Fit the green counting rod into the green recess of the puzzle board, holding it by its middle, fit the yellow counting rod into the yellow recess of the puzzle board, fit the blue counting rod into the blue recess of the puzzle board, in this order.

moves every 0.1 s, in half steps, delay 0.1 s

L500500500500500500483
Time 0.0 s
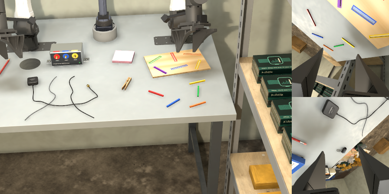C537 R375724602506590456581471450075 L525726613499583445575537554075

L504500502505506493500
L508500506511518485481
L514502502518530477500
L518502493525540472496
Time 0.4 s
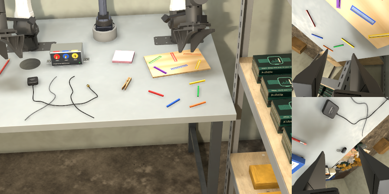C537 R375724602506590456581471450075 L525727613499584446577535553054

L522500479528546469500
L524504473532548470492
L526508470534550471500
L528512470537552474496
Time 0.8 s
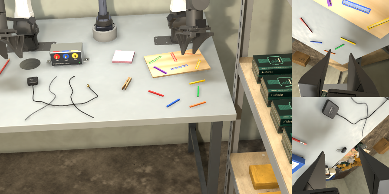C537 R375724602506590456581471450075 L527727609499590456589521540042

L526516470538554477500
L526516470537554479496
L525520467538556481500
L525522463538556481496
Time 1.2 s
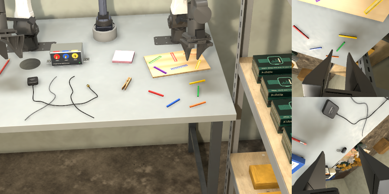C537 R375724602506590456581471450075 L529730602499596470597508521034

L525528452537556485500
L525536441532554485500
L523546436524546489500
L520556432515536489500
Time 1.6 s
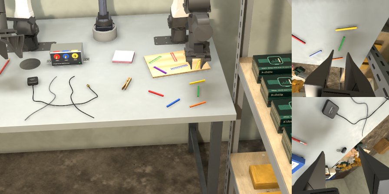C537 R375724602506590456581471450075 L532734592499599484600501499030

L514562456512526492500
L509564489513516495500
L505554509513510495500
hold
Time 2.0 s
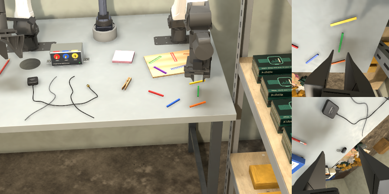C537 R375724602506590456581471450075 L533742587499600491599500488030

hold
L504526506506506496500
L503524503
L503524503506504496492
L503530499502500501500
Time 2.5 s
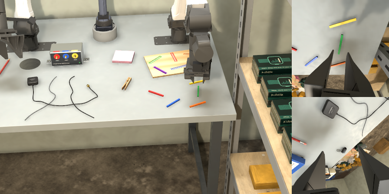C537 R375724602506590456581471450075 L534743587499600491599500487030

L502538490498490506500
L502546486494486508500
L500552489
L499554493496488509500
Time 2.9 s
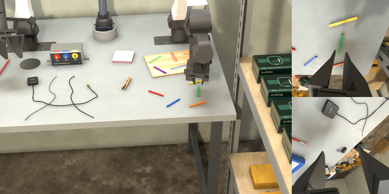C537 R375724602506590456581471450075 L534745586499599489599500490022

L499556497499490508500
L497554501501492507500
L497550503503494508500
L495546507506494507500
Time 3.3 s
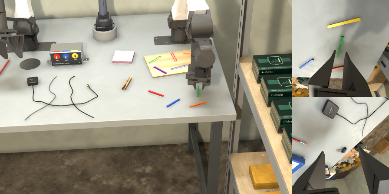C537 R375724602506590456581471450075 L535749586498599488600501493022

L494540508
L495530507505496504500
L496518505503498503500
L497512503
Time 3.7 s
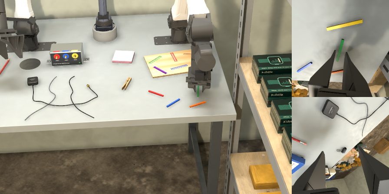C537 R375724602506590456581471450075 L534752586497599489600502493022

L497510503
hold
hold
L497510503501500503478
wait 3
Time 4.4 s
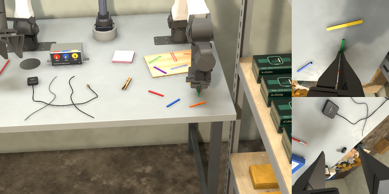C537 R375724602506590456581471450075 L534752586497599489600502493004

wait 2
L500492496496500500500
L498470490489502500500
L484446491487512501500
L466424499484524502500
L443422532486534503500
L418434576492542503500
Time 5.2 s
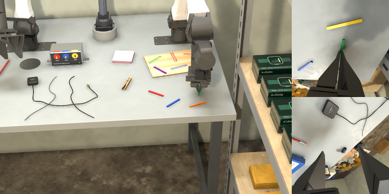C537 R375724602506590456581471450075 L534749585497599487600501491004

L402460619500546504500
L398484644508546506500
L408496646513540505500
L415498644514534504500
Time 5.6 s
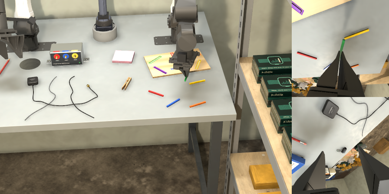C537 R375724602506590456581471450075 L521741598495599485596501472004

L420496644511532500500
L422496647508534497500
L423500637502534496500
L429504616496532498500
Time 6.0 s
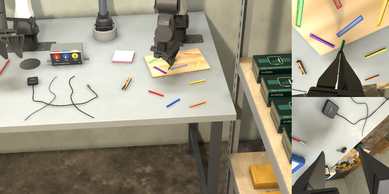C537 R375724602506590456581471450075 L509741618492599491589503454004

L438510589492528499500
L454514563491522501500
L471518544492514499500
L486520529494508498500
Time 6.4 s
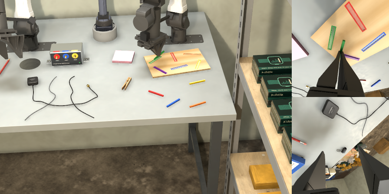C537 R375724602506590456581471450075 L498742635490599493578503437004

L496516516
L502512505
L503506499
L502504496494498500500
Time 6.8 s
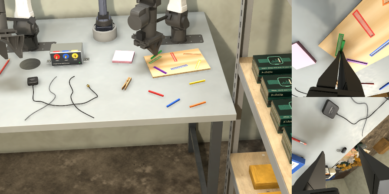C537 R375724602506590456581471450075 L496745639490599494575503434004

hold
L490510498497498503500
L483518499499496508500
L480524502
L482528506501496507500
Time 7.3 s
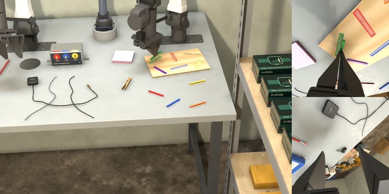C537 R375724602506590456581471450075 L495745639490599493575503434004

L485528509505498504500
L489526511
L491524511
L495520513
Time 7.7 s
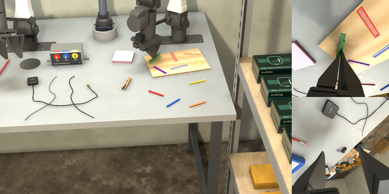C537 R375724602506590456581471450075 L494747639488599492576504435004

L496512509504500502500
L498506506
L497504503502500501500
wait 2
L500502515508500501500
L501500524511500500500
L501502518509500499500
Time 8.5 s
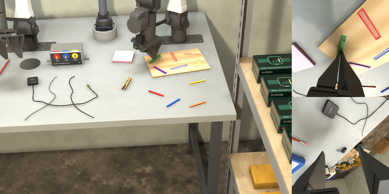C537 R375724602506590456581471450075 L494748639489599493576504435004

L500502506503500499500
L499502502
hold
L497502501
hold
L496502500
L488502497500500506500
L482502492498500510500
L488502497500500506500
L497502501500500500500
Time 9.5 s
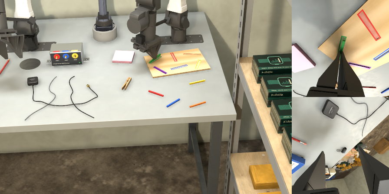C537 R375724602506590456581471450075 L494748639489599493576504435004

L500502504
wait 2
L501508507505500498500
L503512508506500496500
L504514510509500495500
L504516510
hold
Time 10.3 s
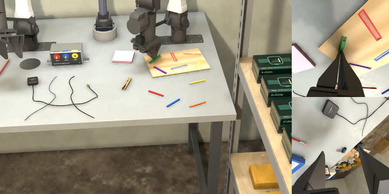C537 R375724602506590456581471450075 L494749640489599494576504435004

L503510508506500496500
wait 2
L504516510509500495500
L505520513512500492500
L509526515515500491500
L510530517517500490500
L511532520515500489500
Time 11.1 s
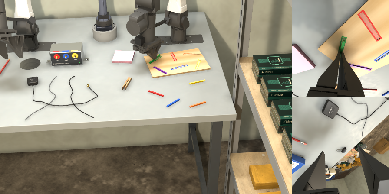C537 R375724602506590456581471450075 L494749640490599496576505435004

L511534520515500489500
hold
hold
L511534520512500492508
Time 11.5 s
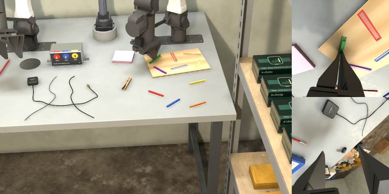C537 R375724602506590456581471450075 L494750640492600498576505435004

hold
L511530520511500494508
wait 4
L504516510505500498500
L500508504503500499510
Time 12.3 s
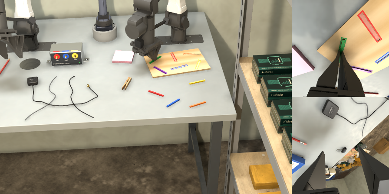C537 R375724602506590456581471450075 L495751640493600499576505435004

L499506502500500500506
hold
hold
hold
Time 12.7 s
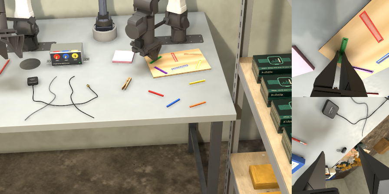C537 R375724602506590456581471450075 L495750640493600500576505435010

hold
L497496497494500504500
L496484490488502508500
L499468476484514513500
L506456459482530516512
L521450439479544519500
L535448422478552521500
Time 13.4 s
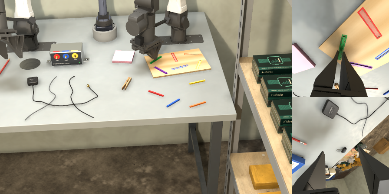C537 R375724602506590456581471450075 L495748638490599495574504433010

L554450408476558525500
L572456402478562526500
L590464399478564526500
L599472399478564526500
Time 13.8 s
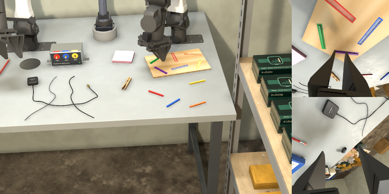C537 R375724602506590456581471450075 L503743626481597489561503421022

L603488400481560525500
L600502401481552525500
L597516398481542520500
L588528400480532517500
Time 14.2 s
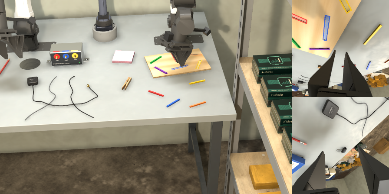C537 R375724602506590456581471450075 L522740611470594484546500411022

L561542432487524514500
L530548469496518514500
L507538490
L497522492
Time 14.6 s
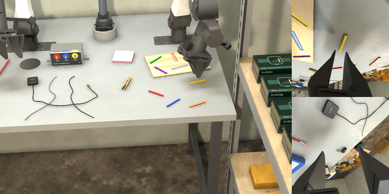C537 R375724602506590456581471450075 L534746602463591484538499407022

hold
hold
L488518493498502506500
L483524493498500506500
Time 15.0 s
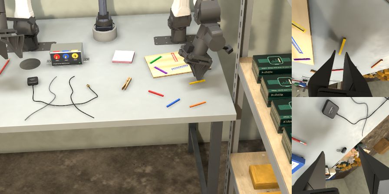C537 R375724602506590456581471450075 L534747601461591485535499406022

L481530494
L481534499502498505500
L481534503
L483530504
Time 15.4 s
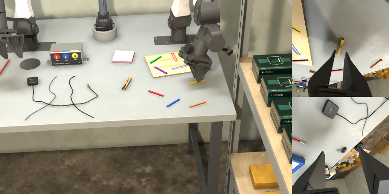C537 R375724602506590456581471450075 L533749600461590483534498406022

L487526505504498506500
hold
L490514504503500503500
L494508504
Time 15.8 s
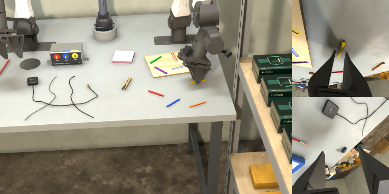C537 R375724602506590456581471450075 L533751600461590484534498406022

L494506504501500503500
hold
hold
L494508504501500503478
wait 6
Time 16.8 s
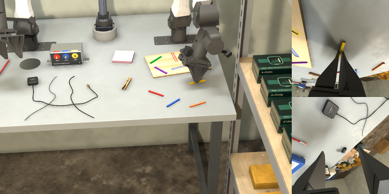C537 R375724602506590456581471450075 L533751600461590484534498406004

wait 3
L494492498496500500500
L498474495492498499500
L509452495491484496500
L520432498493468495500
L524430515495452496500
L525440534499442497500
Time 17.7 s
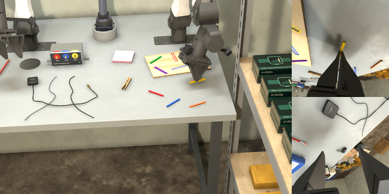C537 R375724602506590456581471450075 L533748600462590480538496407004

L524456551503434499500
L517476568506432500500
L512494575508432501500
L513502571506430500500
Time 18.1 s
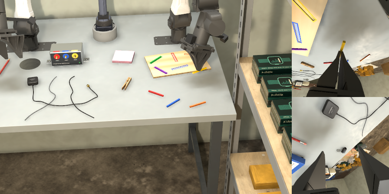C537 R375724602506590456581471450075 L536740605468590470559494419004

L515502567504430500500
L517500562501430498500
L517500557499432497500
L517500553499436497500
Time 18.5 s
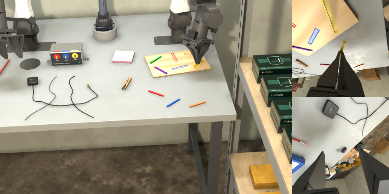C537 R375724602506590456581471450075 L536740615475590465579499439004

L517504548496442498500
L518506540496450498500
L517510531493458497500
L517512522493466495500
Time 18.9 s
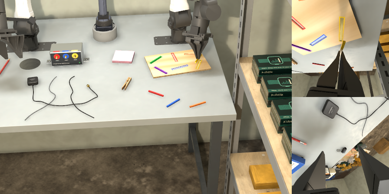C537 R375724602506590456581471450075 L537740623484590460592498461004

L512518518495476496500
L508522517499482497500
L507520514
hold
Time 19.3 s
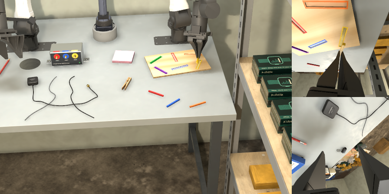C537 R375724602506590456581471450075 L538742626489590457596498471004

hold
hold
L507502488484500497500
L506504481471508501500
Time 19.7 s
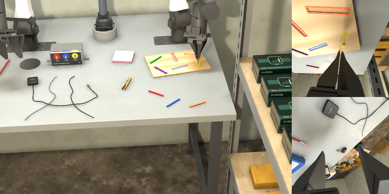C537 R375724602506590456581471450075 L537743627489590458596499473004

L506510481466508503500
L503514482468510504500
L499516487474508504500
L497518492
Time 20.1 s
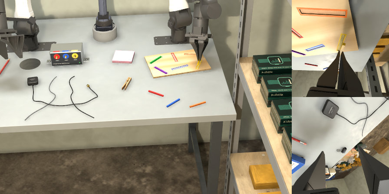C537 R375724602506590456581471450075 L539745627489586450596497473004

L495520496488506503500
L496520500494504504500
L496512498497504503500
L497506497497502501500
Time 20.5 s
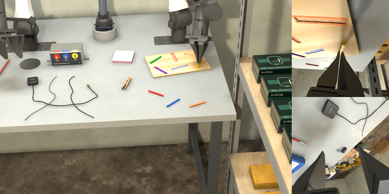C537 R375724602506590456581471450075 L538748628486583446596498472004

L497504497
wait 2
L494500493496498505500
L493498491495496507500
L493500495498496506500
L497504503501498503500
L498504504502500501500
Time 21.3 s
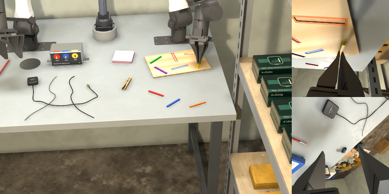C537 R375724602506590456581471450075 L538748627486583446596498473004

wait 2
L493502501499506502500
L488502497497510503500
L492502499497508501500
L497504503500502500500
hold
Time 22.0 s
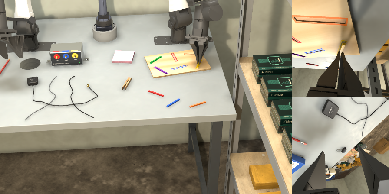C537 R375724602506590456581471450075 L538748627486583446596498472004

hold
L498510506504500502500
L497514507507500505500
L496516509
L494516508
L495512507505500504500
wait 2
L496508505504500502500
L497504503502500501510
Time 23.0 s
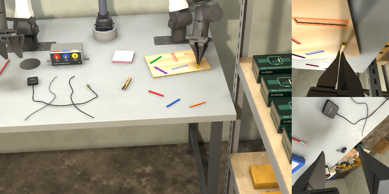C537 R375724602506590456581471450075 L538749628486584447596499472004

L497504503502500501507
hold
hold
hold
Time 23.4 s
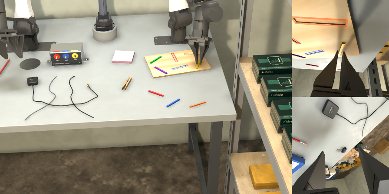C537 R375724602506590456581471450075 L538748627486583447596499472011

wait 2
L499496502496500498500
L500482494493500497511
L500454470490500493500
L494428441489500491500
L477422406492510492500
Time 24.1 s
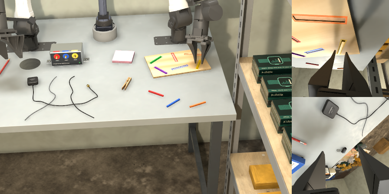C537 R375724602506590456581471450075 L538747626486582445596497471022

L463428378494522493500
L448462380508530497500
L437496397519536497500
L428510402524540499500
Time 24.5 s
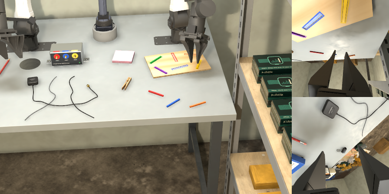C537 R375724602506590456581471450075 L531737610480581445591494458022

L425510401523544501500
L426510393522544500500
L428510387517544501500
L431516386513540499500
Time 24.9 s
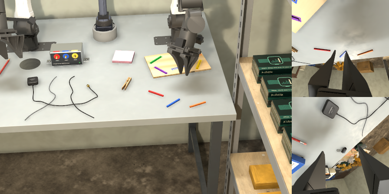C537 R375724602506590456581471450075 L520739593470586458580500441022

L438520389509536499500
L447528395502528501500
L459536407497522501500
L471550444502516501500
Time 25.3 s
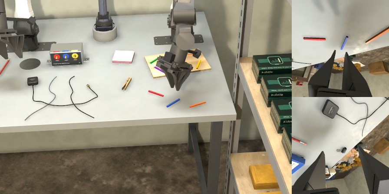C537 R375724602506590456581471450075 L512741574465587464571499429022

L479558483508512501500
L485548500
L488532502506506502500
hold
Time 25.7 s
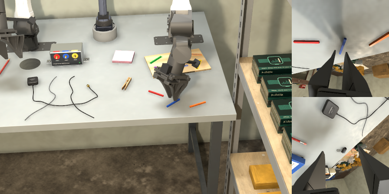C537 R375724602506590456581471450075 L510747571465588469568501427022

hold
L495524496500500504500
L499530493500496506500
L502536494500494506500
L500542500
L499542508506496507500
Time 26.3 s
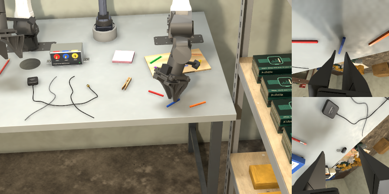C537 R375724602506590456581471450075 L510748570465587467569500427022

L499538508
L498524506505498504500
L498514504503498503500
L498512504
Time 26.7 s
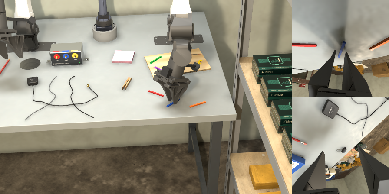C537 R375724602506590456581471450075 L510750570465587467569501428022

hold
hold
L498512504504498502478
hold
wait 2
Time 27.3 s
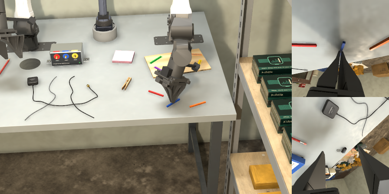C537 R375724602506590456581471450075 L510750570465587467569501428004

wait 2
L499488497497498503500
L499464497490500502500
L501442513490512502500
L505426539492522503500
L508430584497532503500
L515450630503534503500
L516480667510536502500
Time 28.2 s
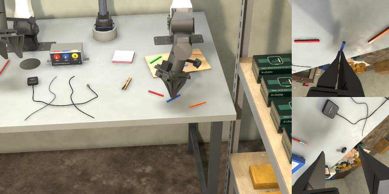C537 R375724602506590456581471450075 L511743572463586465565497424004

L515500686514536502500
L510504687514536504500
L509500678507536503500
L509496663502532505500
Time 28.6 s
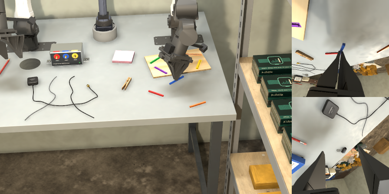C537 R375724602506590456581471450075 L515742595460588475554501416004

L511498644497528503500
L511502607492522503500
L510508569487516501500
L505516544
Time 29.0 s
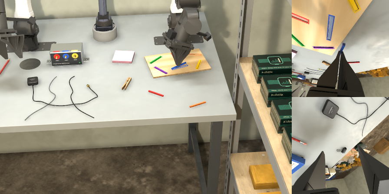C537 R375724602506590456581471450075 L518741617457588479545501411004

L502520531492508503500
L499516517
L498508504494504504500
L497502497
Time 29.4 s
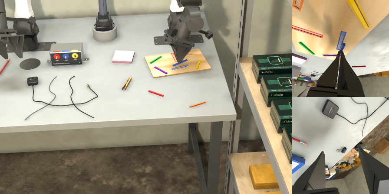C537 R375724602506590456581471450075 L519744624457588480542500409004

hold
L496500494491502505500
L494500489484506513500
L491500485477508523500
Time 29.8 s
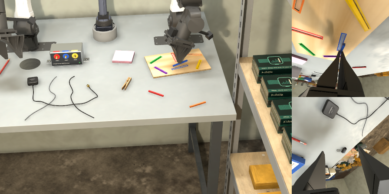C537 R375724602506590456581471450075 L519744624457588480541499409004

L492510488478508526500
L492516492483506525500
L493520497488504519500
L493520501494502515500
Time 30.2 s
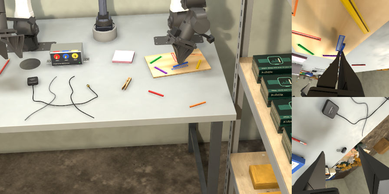C537 R375724602506590456581471450075 L520745623450583475541498409004

L494520504
L494518504499502508500
L497512503
L497506501500502504500
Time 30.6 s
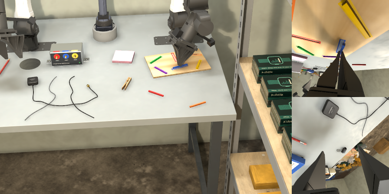C537 R375724602506590456581471450075 L519747624446580474541498409004

hold
hold
L489500511505498509500
L483498519510496513500
L487500514508496508500
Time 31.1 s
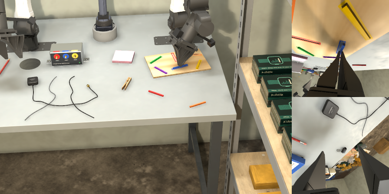C537 R375724602506590456581471450075 L520748624446580474541498409004

L497502507504498502500
L501504503
L504504502
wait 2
L510506496498498495500
L515506491497498492500
L510506496498498495500
L503504503501498498500
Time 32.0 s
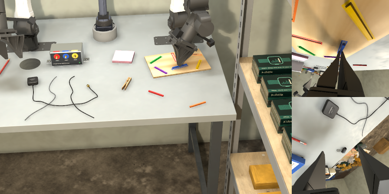C537 R375724602506590456581471450075 L519747624445580474542499409004

L500504506502500501500
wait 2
L497504512506500502500
L495504517507500503500
L496504514506500502500
L499504508504500502500
L498504504502500501500
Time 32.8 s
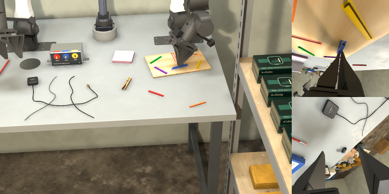C537 R375724602506590456581471450075 L519748624446580474542499409004

hold
hold
L501504498498500499500
L502504494496500498500
L503504499498500499500
L501504503500498500500
L500504504502498501500
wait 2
L499510508506500502500
L498514510507500503500
L497516512509500504500
L497518512509500504500
hold
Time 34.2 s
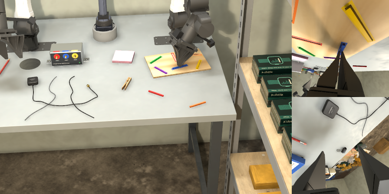C537 R375724602506590456581471450075 L519748624445580475542501409004

hold
L499510508506500502500
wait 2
L500506506504500502500
L498504506502500501510
L498504506502500501507
hold
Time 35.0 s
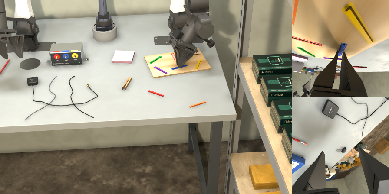C537 R375724602506590456581471450075 L519749625445580476542501409014

hold
L500502504
L502494501496500498500
L502480501493500497539
L501454518501500498500
L498426536510502498500
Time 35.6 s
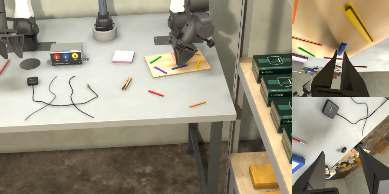C537 R375724602506590456581471450075 L519748624445580475542500409026

L500404537
L503390523506502496500
L505396515499502497500
L502414516498502499500
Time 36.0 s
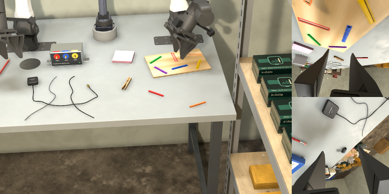C537 R375724602506590456581471450075 L519736626445580476541500409050

L498446525502502501500
L495476533506500502500
L494492530
L497496523503500503500
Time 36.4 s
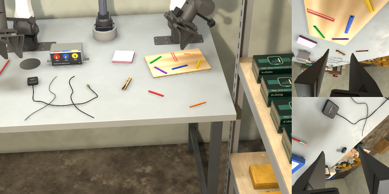C537 R375724602506590456581471450075 L519728628445580476541501409050

L498498514
hold
hold
hold
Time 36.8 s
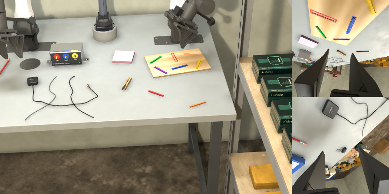C537 R375724602506590456581471450075 L519728629445580476542501409050

hold
hold
hold
hold
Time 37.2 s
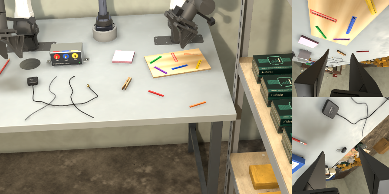C537 R375724602506590456581471450075 L519728629445580476541501409050

hold
hold
hold
hold
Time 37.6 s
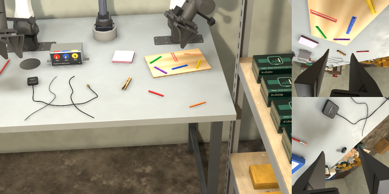C537 R375724602506590456581471450075 L519728629445580476541501409050

done
